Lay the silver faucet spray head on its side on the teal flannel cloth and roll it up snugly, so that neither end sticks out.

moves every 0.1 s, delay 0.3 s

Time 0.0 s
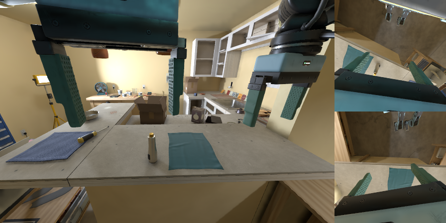C520 R562527308500600500405500470110e620496264 L493515286500600500404500471110e430497260 E483520

hold
R500502501 L500501501
Re501495499 L500502501e498497499
Re501488497 L500502501e497493497
Re501484495 Le496490494
Re500483496 L499502501e497491494
R500501501e500484495 L499501501e498491492
R500500500e500487495 L500500500e500492492
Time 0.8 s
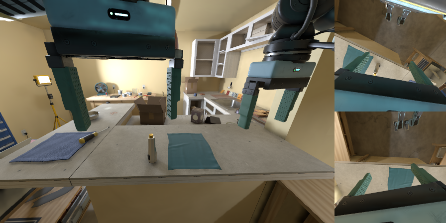C520 R560531312500600501405501470110e619496267 L492520291500600500404500471110e427499263 E483520

R500500500e500493497 L500500500e500496495
R500500500e499497499 L500500500
hold
hold
hold
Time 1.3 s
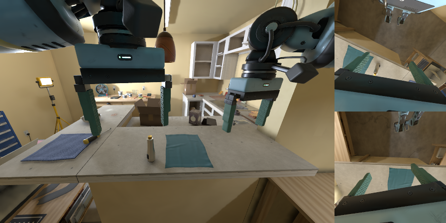C520 R558537321501600500405501470110e616496274 L489526299500600500404500471110e425501268 E483520

hold
B502500499
R500500500 B510498493
L500500501 B524496484
B539493474
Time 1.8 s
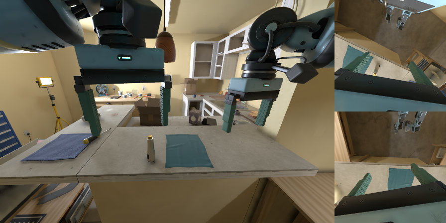C520 R558537320500600500405501470110e616496273 L490526298500600500404500471110e425501268 E483520

B550491468
B556490464
B557490463
B553491465
B544492470
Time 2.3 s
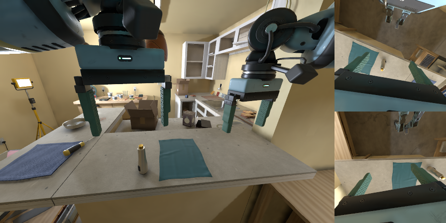C520 R558537320501600500405501470110e617496273 L490526298500600500404500471110e425501267 E483520

B531494479
B517497489
hold
hold
hold
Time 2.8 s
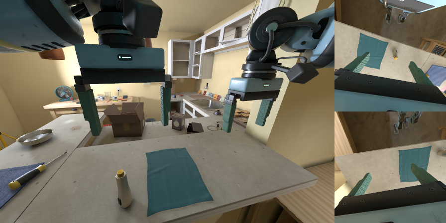C521 R558537320500600500405500470110e617496271 L490526298500600500404500471110e425501266 E483520

hold
hold
hold
hold
hold
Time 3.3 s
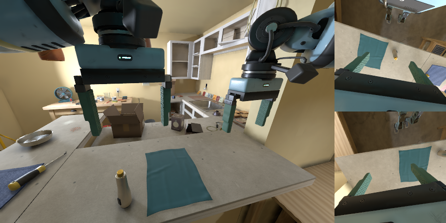C520 R558537320500600500405501470110e617496273 L490526298500600500404500471110e425501267 E483520

hold
hold
E502509
E506532
E511560
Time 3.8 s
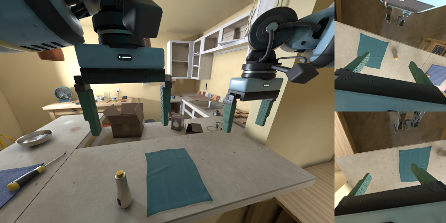C520 R558537320500600500405501470110e617496273 L490526298500600500404500471110e425501268 E483520

E514578
E513575
E509551
hold
hold
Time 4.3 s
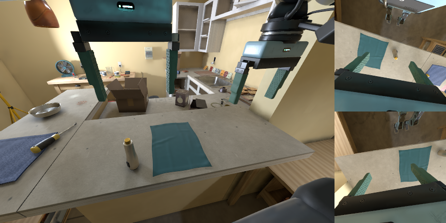C537 R563531319500600500403501475110e619490269 L493520300500600500403500476110e427495273 E486537

hold
hold
hold
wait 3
R499500499500502502500
R498501499499504504500
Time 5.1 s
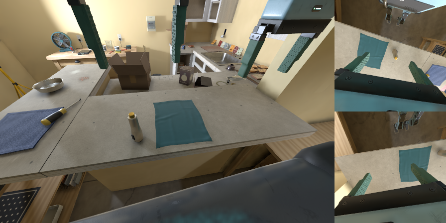C542 R564529318500600500403501476110e619489267 L494518301500600500403500477110e428493275 E487542

R497501499498506506500
R496501499498508508500e506504496
R495501498497510510500e508505494
R494501497496513512500e510507494
R492500497495515515500e511509494
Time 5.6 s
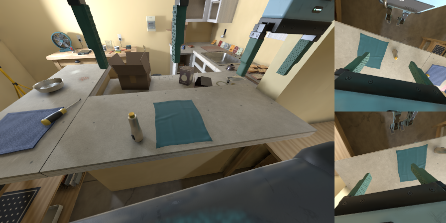C542 R563529318492600498401491485110e621490267 L494518301500600500403500477110e428493275 E487542

R491498498493516517500e512511494
R490497499491518518500e513513495
R489494500490520520500e514514494
R488491501488522522500e515516493
R488488502485523523500e515518494
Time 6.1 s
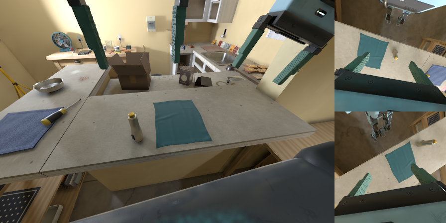C542 R559529317466594494406467512110e626494264 L494518301500600500403500477110e428493275 E487542

R489485504481523524500e515520496
R491481507478523527500e516522495
R493478510475523528500e516524495
R496476513472523529500e515526497
R499474517468522530500
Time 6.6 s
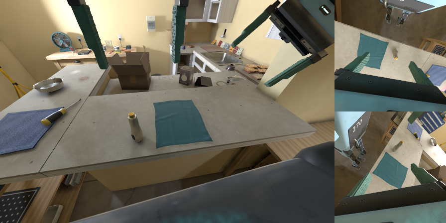C542 R552522319423564493448444564110e636506260 L494518301500600500403500477110e428493275 E487542

R503472520464520531500
R508474525460517533500
R512477529457514534500
R515481533454512534500
R517487536452508534500e506531507
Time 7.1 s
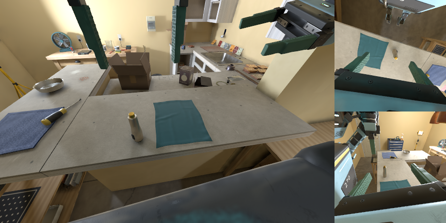C542 R552508328401510505504487599110e643521260 L494518302500600500403500477110e428493275 E487542

R518495539449504536500e505536510
R516504542447500536500e502535514
R512513544446497536500e499530517
R506524544445494535500
R500500500500500500500 L500500500
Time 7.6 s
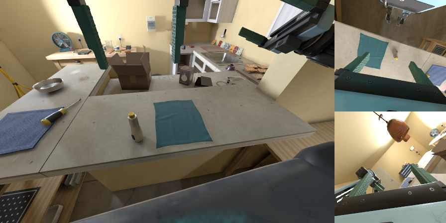C542 R561502348412464532493576565110e646539265 L494518301500600500403500477110e428493275 E487542

hold
hold
hold
hold
L499502502501499500470
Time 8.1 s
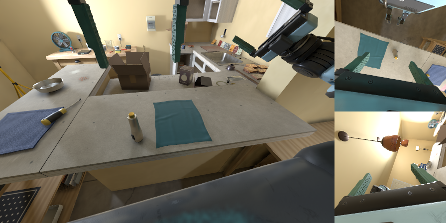C542 R562504354417460538481585548110e646542268 L495518302500600500403500477110e428493276 E487542

L499508500504497502500
L498517500508494505500e495503501
L497532503515488509500e496499498
L496545506520483512500e501490491
L495551505524480514500e509486489
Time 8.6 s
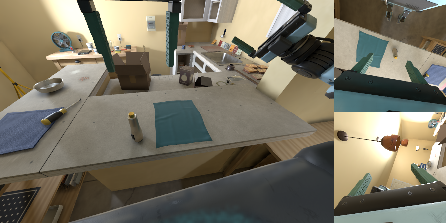C542 R562504353417460538481585549110e646542267 L494521302496600506404498473080e427494275 E487542

L494553504525479514500e521489494
L494552504525480514500e533492498
L494547503523481513500e540494500
L496534502517486509500e535498501
L497522501511491506500e527502502
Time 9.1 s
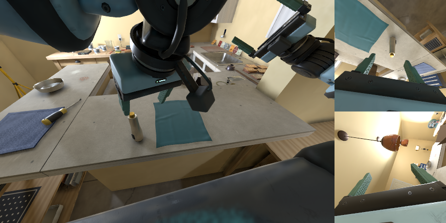C542 R562504354417460538481585549110e646542268 L490549305463584540422495438080e435489273 E487542

L499507500506496503500
hold
L500502500
hold
hold
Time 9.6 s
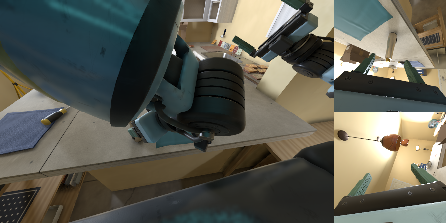C542 R562504353417460538481585549110e646542267 L489560305448570548432500427080e447488272 E487542

hold
L496506503500499500490
L492515507
L487524512499500500500
L484529516
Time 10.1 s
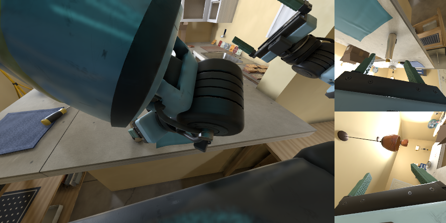C542 R562504353417460538481585549110e646542267 L488561306448570548432500426075e447489273 E487542

L482530517
L482527516500500500485
L483524515
L485521513
L489515510
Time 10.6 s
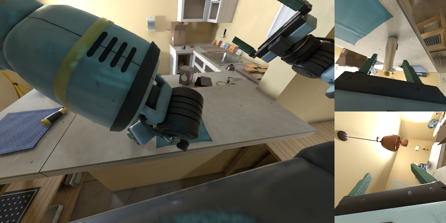C542 R562504353417460538481585548110e646541267 L481574313448571547433499426063e444494278 E487542

L493509506
L497504503
hold
hold
L501500500500500500476
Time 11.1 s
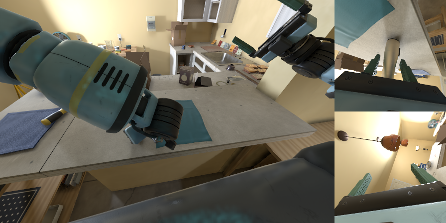C542 R562504353417460538481585548110e646541267 L475582319448571548432500426055e440500282 E487542

hold
L500500500
hold
hold
hold
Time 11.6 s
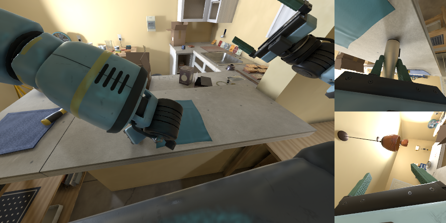C542 R562504353417460538481585548110e646541267 L475582319448571548432500426035e440500282 E487542

R500503497503498496496 L500496500500499499500
R499506493506495492500 L501492500e499493495
R499511488510492486496 L503488502499498496500
R500517483513489481500e499510507 L507488503497497492500
R501519484513488480496 L509491504496495489500
R502517486512490481500 L510495504496495488500
R502518486512490481496 L511496505496494486500
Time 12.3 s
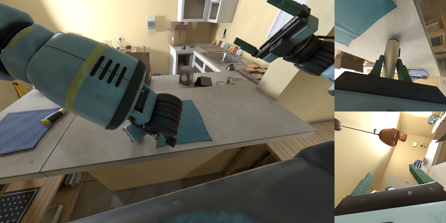C542 R561508350408470526490582557102e646543268 L476579319450574545434502425035e437498281 E487542

R502520483515488478500 L515498505495492482500
R503524482516487476496 L518499506494491478500
R504526482517486474500 L520499508493491476500
R504526482517486474496 L521499508492490476500
R505525482517486474500 L521499508492490476500
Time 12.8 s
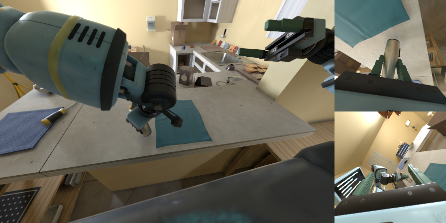C542 R563517342400500505503568574094e643553276 L482576321466587534444511418035e430501282 E487542

R507525482517485474496 L522499509493490476500
R508525482517485474500 L523501510493490476500
R508526483517486474496 L524503510492490476500
R508525484517486474500 L525505511492489476500e489525507
R508524485516486475496e499490503 L527507512493489476500e490527506
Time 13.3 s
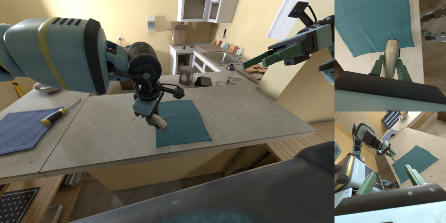C542 R566532332416552487507534594082e637555287 L495576326508598517470519406035e419514286 E487542

R507525488514488478500e503489496 L527509513493490476500e491532507
R505528490512490482496e505494492 L526509513493490476500e492534506
R499535493507493489500 L525510512493491477500
R494539496503497495496 L523510512494492480500
R492542498501499498500 L519513511495493484500
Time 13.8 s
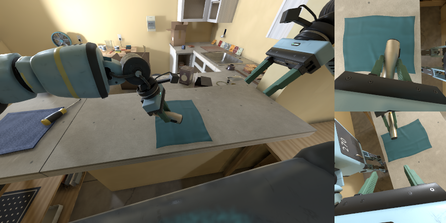C542 R570546324451587492492504600070e637551287 L509580333549587509497512401035e414531290 E487542

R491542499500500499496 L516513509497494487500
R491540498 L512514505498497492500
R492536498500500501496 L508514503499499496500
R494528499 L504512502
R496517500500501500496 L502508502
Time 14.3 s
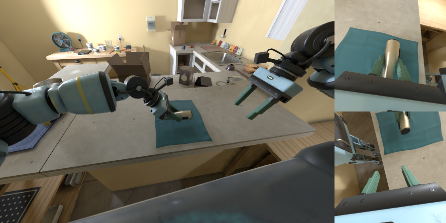C542 R567566323459591494487500599062e641552280 L519586338571569509512501401035e414544292 E487542

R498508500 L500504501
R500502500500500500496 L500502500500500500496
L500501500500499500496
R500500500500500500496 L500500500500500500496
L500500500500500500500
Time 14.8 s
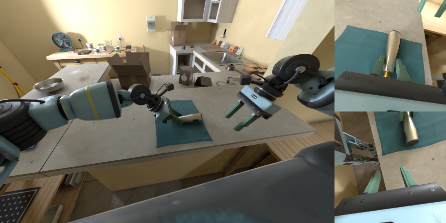C542 R564579322458591494487500599050e643552276 L521591340574567509513500401031e415549293 E487542

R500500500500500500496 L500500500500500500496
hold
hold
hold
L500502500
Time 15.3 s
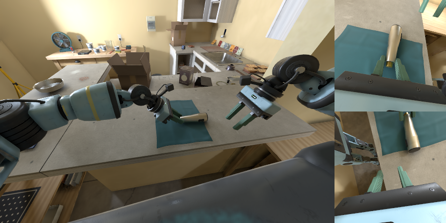C542 R564579322458591494487500599042e643552276 L521591340574567510513500401029e415549293 E487542

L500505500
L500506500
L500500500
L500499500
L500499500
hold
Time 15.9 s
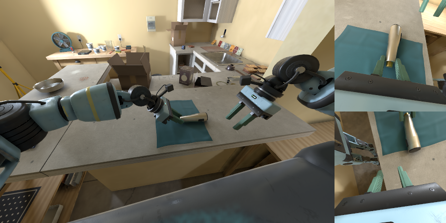C542 R564579322458591494487500599042e643552277 L522591340574566510513500401029e415549293 E487542

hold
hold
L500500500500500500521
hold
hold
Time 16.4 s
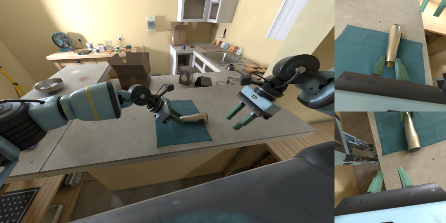C542 R564579322458591494487500599042e643552276 L521591340574567510513500401029e415549293 E487542

hold
R496501500 L499495500500500501500
R490503499 L498487500499500503500
R483506497 L495480496499500505490
R476509496 L489477490499500508500
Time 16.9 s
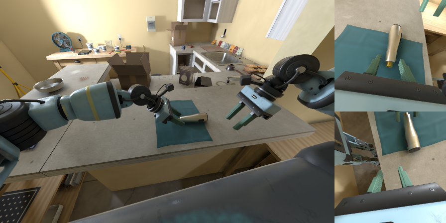C542 R564579322458591494487500599042e643552277 L521591340573567510513500401050e415548293 E487542

R471510497 L481483480499500511500
R469511496 L474494469498500513500
R471512496 L471503462498500513500
R476513497 L470506461498500513500
R482514498 L475511466498500512500e489479489
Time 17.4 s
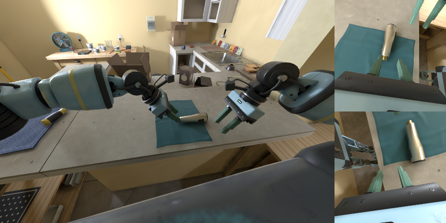C542 R550584321458591494487500599042e636561287 L513582331561579508513500401040e411534290 E487542

R490514499 L485518475498501510500
R496513499 L493521484499501508500
R499510500 L498519491499500505500
R500506500 L500512496
R500503500 L501505498500500501500
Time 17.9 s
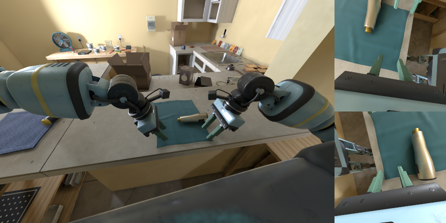C542 R542591319458591494487500599042e632567292 L502589315544590506513500401040e406526286 E487542

hold
L500500500
hold
hold
R500491500500500500518
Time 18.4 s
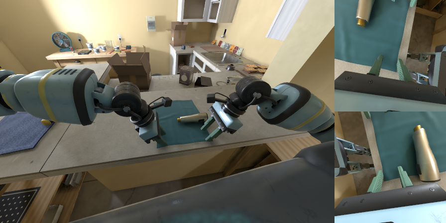C542 R542592320458591495487500599042e632567291 L502593314542591506513500401040e407526286 E487542

R499482502
R495478510500500498500
R490480521500500497500
R485489533501500496500
R482498541501500495495
R483504538501501496500
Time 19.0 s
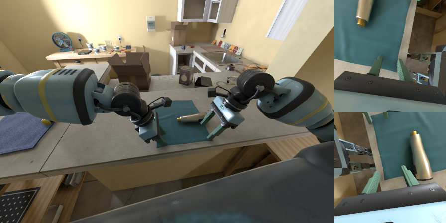C542 R540585323459591495487500599060e626567299 L502593314542591506513500401040e407526286 E487542

R487509531501501497500
R493517518
R498522507501500499500
R500520501
R500515500
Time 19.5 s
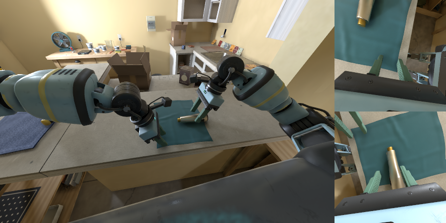C542 R533586341466594496488500599055e612570310 L502593314542591506513500401040e407526286 E487542

R500509500
R500503500
hold
R500500500500500500490
R500500500500500500490
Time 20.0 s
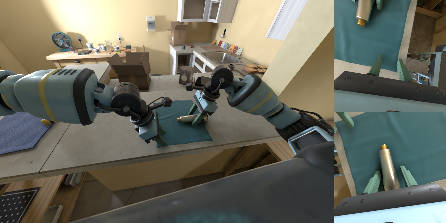C542 R532594342466594496488500599055e613572308 L502593314542591506513500401040e407526286 E487542

R500500500500500500490
R500500500500500500490
R500500500500500500490
R500500500500500500494
hold
hold
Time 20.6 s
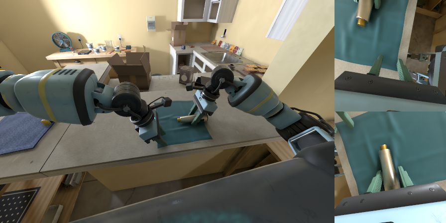C542 R532594341466594496488499599035e613572308 L502593314542591506513500401040e407526286 E487542

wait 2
R500498500
R500495500
R500491500
R500489500
R500490500
R500493500
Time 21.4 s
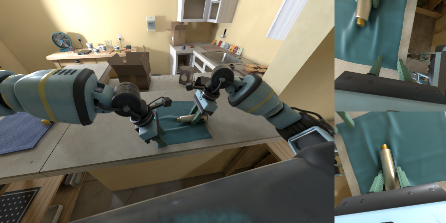C542 R532593341466594496488499599035e613571309 L502593314542591506513500401040e407526286 E487542

hold
hold
hold
R494499499
R488500498
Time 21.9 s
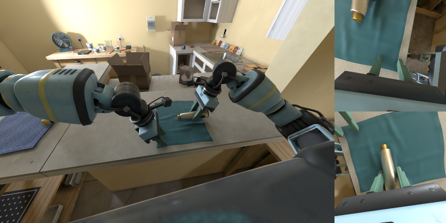C542 R532589341466594496488500599035e612570309 L502593314542591506513500401040e407526286 E487542

R480500497
R475501496
R476503497
R481506498
R488506498
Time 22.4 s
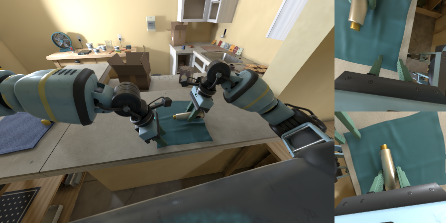C542 R524589340466594496488500599035e606571313 L502593314542591506513500401040e407526286 E487542

R494505499
hold
hold
hold
R500501500
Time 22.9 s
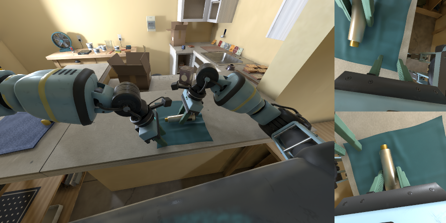C542 R518592339466594497488499599035e602573315 L502593314542591506513500401040e407526286 E487542

R500503500
R500504499
R501504499
R501504500
R500504500
R500500500
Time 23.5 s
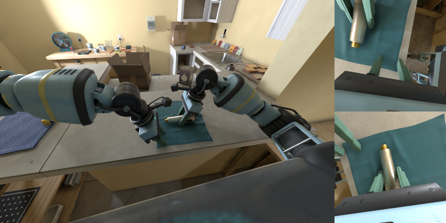C542 R518594339466594496488499599035e602574314 L502593314542591506513500401040e407526286 E487542

hold
hold
hold
hold
hold
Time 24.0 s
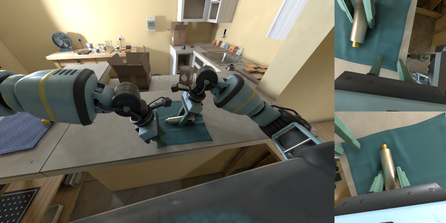C542 R518594339466594496488499599035e602574314 L502593314542591506513500401040e407526286 E487542

R500500500500500500513
hold
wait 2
R500499500
R500491500499500500500
R501481500499500501492
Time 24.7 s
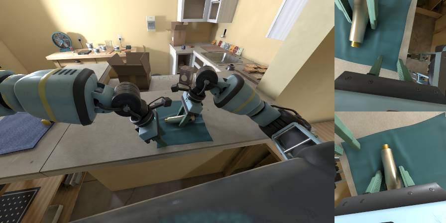C542 R518594339466594497488499599048e602574314 L502593314542591506513500401040e407526286 E487542

R506475496
R514474491500500502500
R525483482500500503500
R535494474499500503500
R539501470499499503500
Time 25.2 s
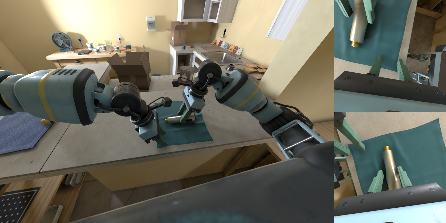C542 R520585338465594496488500599040e605570314 L502593314542591506513500401040e407526286 E487542

R537503471499499503500
R528511476
R517518482499500501500
R508520489499500501500
R503517493
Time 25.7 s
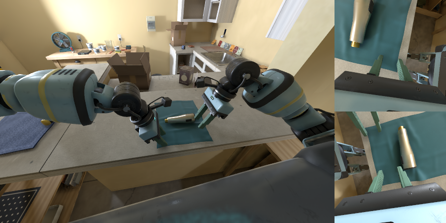C542 R539584324460591495488500599040e626568298 L502593314542591506513500401040e407526286 E487542

R500510496
R500503499500500501500
hold
hold
hold
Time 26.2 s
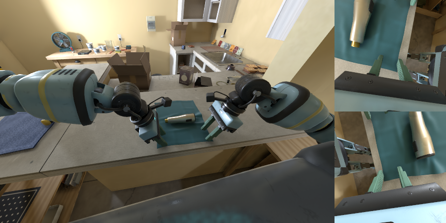C542 R542592319459591494487501599040e631568292 L502593314542591506513500401040e407526286 E487542

R499502501 L500502499
R499504501 L500505498
R500506501 L500507498
R500506501 L500507499
R500505500 L500506499
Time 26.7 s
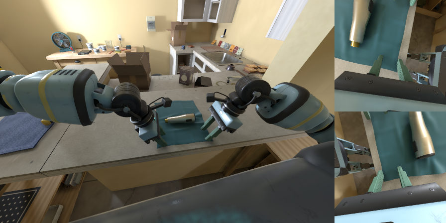C542 R542593320458591494487501599040e631568292 L502594314542591506513500401040e407527286 E487542

R500504500500500500493 L500506499500500500493
R500503502 L500504501
R500503504 L499504504499500501493
R500502505499500499493 L499503506
R500502506 L499503506500500501493
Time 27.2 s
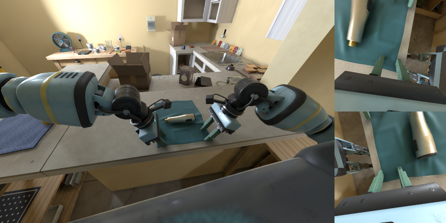C542 R542594321458590495487500599034e631569292 L502594314543590506513501401033e407527287 E487542

R499502505500500500493 L499503506
R499502505 L499502505500500501493
R500502505500500499493 L499502505
R500502505 L499502505500500500496
R500502504500500500496 L499502504
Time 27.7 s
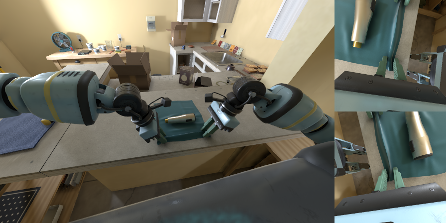C542 R541594323458591494487500599018e630570293 L502594316542591505513500401012e408528287 E487542

L499502502500500500497
R500501501500500500497
L500503501500500501497
R500502500
hold
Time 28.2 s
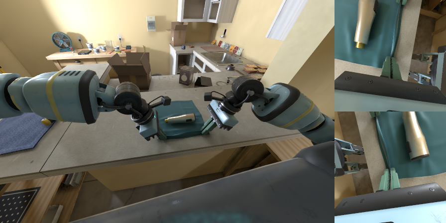C542 R541594324458591494487500599002e629570294 L502594318542590505513500401003e407529287 E487542

R500501500 L499502500500500500504
R500496502499500499504 L499496502
R500489504 L498489504
R500479508499500500500 L497478509498500500500
R500473512498500500500 L496471513497500500500
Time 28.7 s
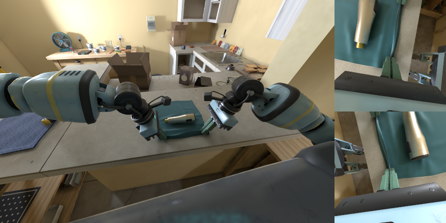C542 R541593324458591494487501599002e629570294 L502594318542591505513500401002e407528287 E487542

R499474518497499499500 L496472519497500500500
R498479524496500499500 L496478526496500500500
R497487529496500499500 L495487531496500500500
R497495531496500499500 L495496533496500500500
R498505528 L495506531
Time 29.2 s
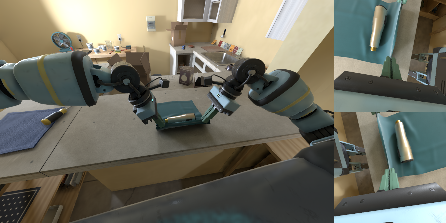C542 R540581332459591490487505599002e622568303 L500580327542591501513495401002e409526287 E487542

R498512524 L495514527499500500500
R499513517 L496516520501500500500
R500511511502500500522 L497514512502500501522
R501507507 L498508507
R500503505 L499504505
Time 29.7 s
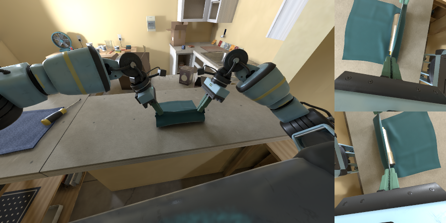C542 R539583345459590486487509599002e614569309 L498583341543590498513491401002e416532291 E487542

R499502508502500500500 L499503509502500500500
R498503513503500500516 L498503513503500500516
R497504521504500500500 L497504521504499501500
R496505529505501501500 L497505529504500501500
R495505538504501501500 L496506536503500500500
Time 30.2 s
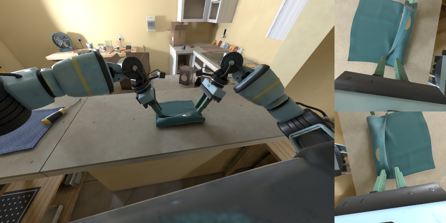C542 R538585350459591489486506599038e612569310 L497585346543590501513495401038e417534292 E487542

R494506543502500500500 L496507540502500500500
R494509540 L496509538
R495512533 L496512532
R497512523 L497512522
R499510513 L499511512
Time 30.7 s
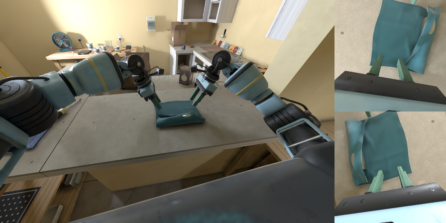C542 R536588370459591493487501599040e602568316 L495589365542591505513500401040e431540296 E487542

R500506505 L500506505
R500502501
hold
hold
L500501500
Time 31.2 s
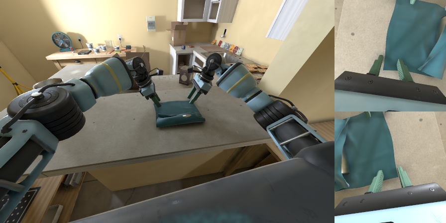C542 R535592377459591494487501599040e597568319 L495593371542591505513500401040e440544298 E487542

R500502500 L500503496
R500505499 L501505493
R500506499 L500506494
R500506499 L500507497
R500506500
R500506500500500500493 L501505500499500501493
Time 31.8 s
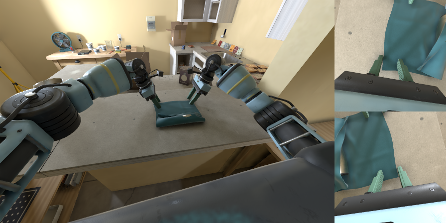C542 R535594376459591494487501599040e597569318 L495594370542591506513501401040e436544297 E487542

R500505499 L501505499
R501504497 L501504497
R501504496500500499493 L501503497501500500493
R501503495 L501503496
R500502496500500500493 L501502496500500501493
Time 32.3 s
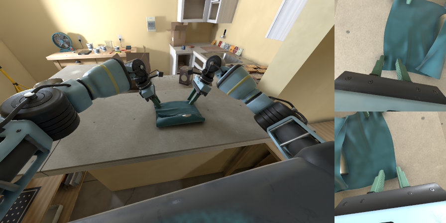C542 R535594376458591494487500599033e598569318 L495594369542591505513500401033e436544298 E487542

R500502496500500500500 L501502495
R501502496500500500493 L501502496500500500493
R501502495 L500502496
R501502497500500499496 L500502498500500500496
hold
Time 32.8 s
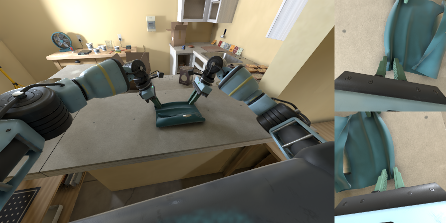C542 R535594373458591494487501599012e600570317 L495594366542591506513500401011e432543297 E487542

R500503500500500500497 L500503500500501501497
hold
L501502500500500500500
hold
hold
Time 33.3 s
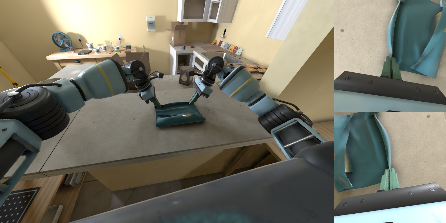C542 R535594373458591494487500599003e601570316 L495594366542591506513500401002e431543297 E487542

R500495498500500499504 L500496499500500500504
R501484496501500499500 L500485496501500501500
R502469489503500500500 L500470490503500501500
R503457481504500501500 L501459482505500501500
R505456471505500501500 L503459473506500500500
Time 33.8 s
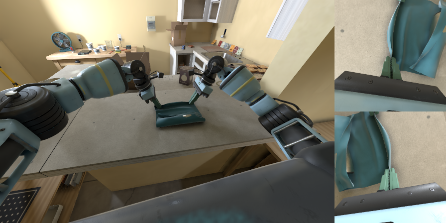C542 R535591371459591495487500599003e602569316 L495591364542591506513501401003e429541296 E487542

R505462463506500501500 L504464465506500500500
R505474456505500501500 L505475459505500501500
R506485449503499500500 L506485454504500501500
R507501448501499500500 L507500452e480485487
R507516449499500500500 L506514454499501500500e484492490
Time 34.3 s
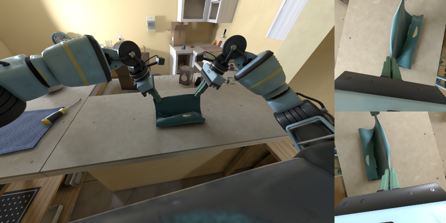C542 R538570355457590505488489599003e612563312 L497572349540590516514512402003e415526290 E487542

R505527457495500500500 L505525462496501500500
R504533469493500499500 L504529472493500499500
R502535482492500499500 L502532483491500499500
R501534492491500499500 L501531493491500499500
R501528498491500499500 L501527500492500499500
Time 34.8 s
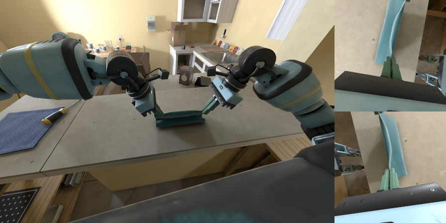C542 R541579331458591502488492599003e625566300 L500579327541590513513509401003e407524286 E487542

R500521502493500499521 L500521504493500499522
R500514502496500499500 L499514503496500499500
R500508499 L500508499
R500504494 L501504494500500500500
R502502488 L502502488
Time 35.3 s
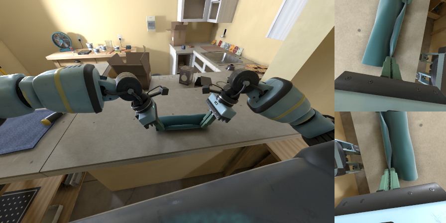C542 R541592329459591490487505599018e625571298 L500592326542591501513495401016e408533288 E487542

R503501481 L502500482
R503499475499500500536 L503498476500500500535e495490496
R500491480 L504491481
R496481495501499500500 L506482494
R487477513502499500500 L511477513501500500500
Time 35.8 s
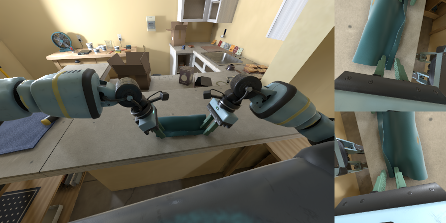C542 R542593321460591490488506599024e629569294 L501593318542591501513495401038e407531287 E487542

R476479529502500501500 L518479530503500500500
R473484538503500501500 L519484539503500501500
R476490540503500500500 L515489541502500501500
R484495534 L508495535502500500500
R492500526 L502500527
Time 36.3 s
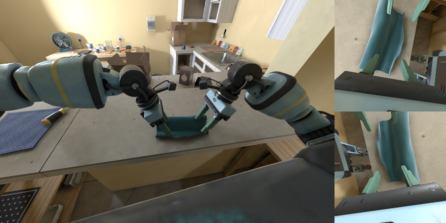C542 R534583329459591493487502599060e618570305 L508583327542591504513498401060e415527290 E487542

R497502516 L499502516
R499501506 L499501506
R500500501
hold
hold
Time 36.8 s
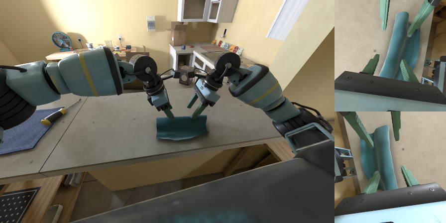C542 R529582341459591493487501599060e610570311 L510582339542591505513500401060e422530293 E487542

R501503499501500501500 L500503499
R501507497 L501507497
R501514496 L501514496
R500521497501500500493 L500521497500500500493
R500522499 L500522499
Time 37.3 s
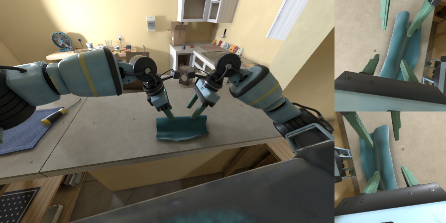C542 R529583341458591495487500599060e611570310 L510583338542591506513500401060e422530293 E487542

R500517500 L500517500
R500510500 L500510500
R500504500 L500504500
L500501500
R500500500500500500484 L500501500500500500477
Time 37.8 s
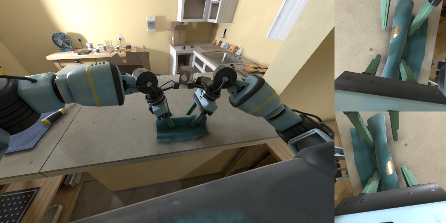C542 R529592340458591495487499599052e613574307 L510592337542591506513500401053e421535293 E487542

hold
L500500500
hold
R500501501
hold
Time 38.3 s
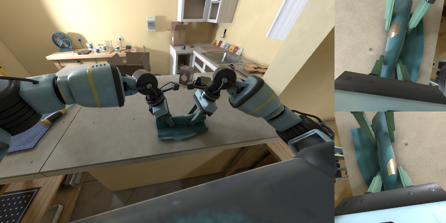C542 R529592340458591495487499599042e614574307 L510592338542591506513500401033e421535294 E487542

L500500500500501500496
hold
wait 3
R500493503502501501500 L500492502502500500505e501491498
R500484506504501501500 L500483505504500500500
R499473511508500501500 L499473510507500501500
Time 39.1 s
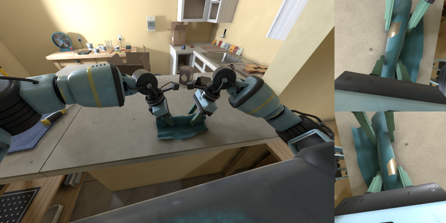C542 R529592340458591495487500599042e613574307 L510592338542591506513500401033e421535294 E487542

R497469515511500501500 L497469514510500502500
R497466521514501502505 L496466521514500502500
R497469525515501502500 L497469524515500502500
R498476522513501502500 L497475521512500501500
R498483516510500501500 L498482515509500501500
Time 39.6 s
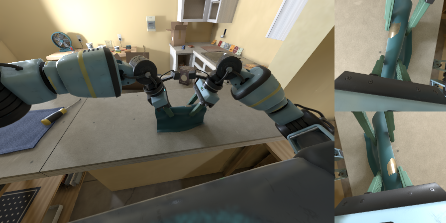C542 R529580346456590507487486598042e612570310 L509580343540590518513514402033e421528292 E487542

R499490509506500501500 L498491509
L499497503
hold
hold
hold
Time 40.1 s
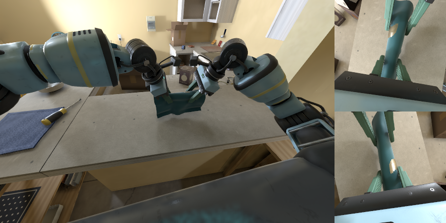C542 R527570354454586522487469594042e610566312 L508571352538586533512531406033e422522291 E487542

hold
hold
R501505494502500500500 L501505494502499500500
R502511488504500500500 L502511488504499500500
R502517481505500500500 L503516481505500500500
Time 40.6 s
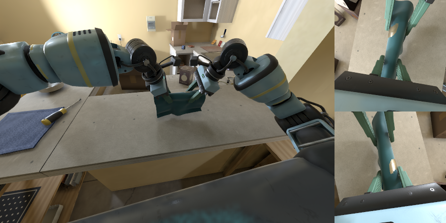C542 R527571354454586522488469594042e610566312 L508570352538586533512531406033e422522291 E487542

R503521475505500500500 L503520476505500500500
R503524473502500500500 L503523474e495496497
R503524474497500499500 L504523475499500499500e498499499
R503523475492500499500 L504523476493500499500
R503522476488500499500 L503522477488500498500
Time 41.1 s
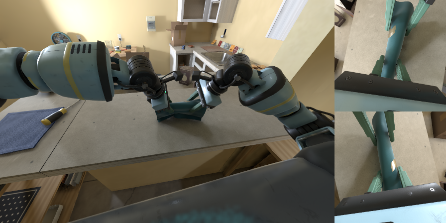C542 R529580344454584529488462591042e619570305 L509580341538584539512538408033e419520289 E487542

R502518481483500498500 L502518482483499497500
R501513487479500497500 L501514488480499497500
R501508493481500497500 L501509493481500498500
R500505496486500498525 L500506496486500498534
R500504498493500499500 L501503498493500499500
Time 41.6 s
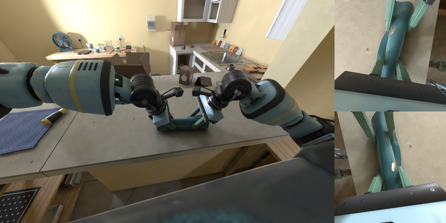C542 R530591333457590507487486598041e619573303 L511591331541590518513514402033e418527291 E487542

R500502499
R501499500500500500500 L500499499
R500500500 L500500499500500500500
hold
R500500501 L500500501
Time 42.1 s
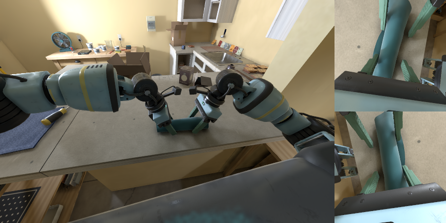C542 R530592332459591495487500599066e617574305 L511592329542590506513501401067e418532292 E487542

R500499505 L499499505
R499498510 L498498510
R498496514 L498496515
R498493517 L498494519
R498492517 L498492519
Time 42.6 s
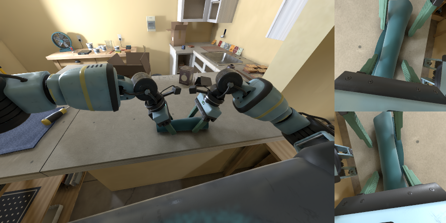C542 R530592334459591495487500599066e616574305 L511592332542590506513500401067e419532293 E487542

R498492516 L497492517
R498492512 L498493513
R499493508 L499493508
R500490505 L500490504
R500486502 L500486502
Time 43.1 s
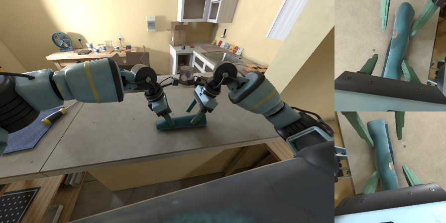C542 R529588342459591494487500599066e612572309 L509588341542590506513500401067e422533293 E487542

R500483500 L500483500
R499484499 L499483500
R500490500 L500489500
hold
R500500500
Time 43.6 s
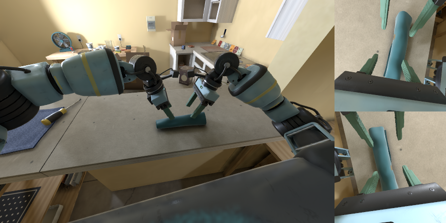C542 R529581343459591495487500599066e610570311 L510581342542590506513501401067e423531293 E487542

hold
R500498500500500500540 L499499500500500500540
R504492499500500500540 L496492498500500500540
R511485498501500500540 L490485495501500500540
R526482494502500501528 L475482487502500500500
R541483490502500501500 L461483478502500501500e459485480
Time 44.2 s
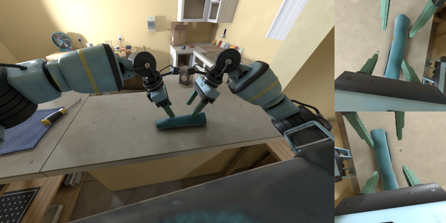C542 R529579343459591495487500599074e610568312 L509579341542590506513500401078e422529293 E487542

R551486487502500501500 L453485474502500501500e452486474
R555487487503500500500 L450487472503501501500
R555488488503500500500 L448490472503501501500
R552488488503500501500 L450489473503500501500
R543491490502500500500 L459491478
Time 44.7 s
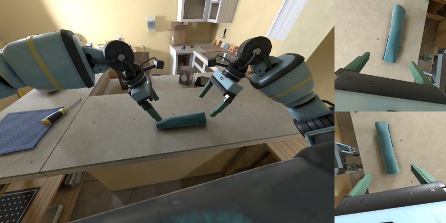C542 R549570339458591498487496599110e627562299 L491570332542590510513505401110e401523281 E487542

R530494493502500500500 L472494484501500500500
R516497498 L485498492
hold
hold
hold
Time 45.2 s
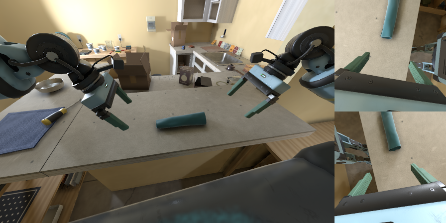C542 R572565334457590503487491599110e640554281 L470565320541590514513509401110e384523267 E487542

hold
hold
hold
hold
hold
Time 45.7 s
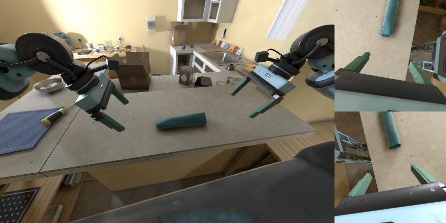C542 R572565334457590503487491599110e640554281 L469565320541590514513509401110e384523267 E487542

hold
hold
hold
hold
hold
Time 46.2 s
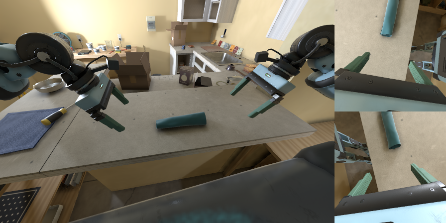C542 R572565334457590503487491599110e640554281 L469565320541590514513509401110e384523267 E487542

hold
hold
hold
hold
hold
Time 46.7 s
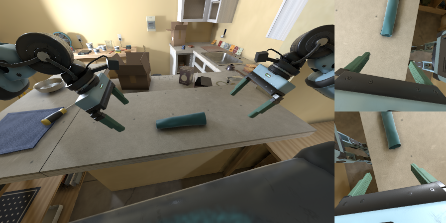C542 R572565334457590503487491599110e640554281 L469565320541590514513509401110e384523267 E487542

done
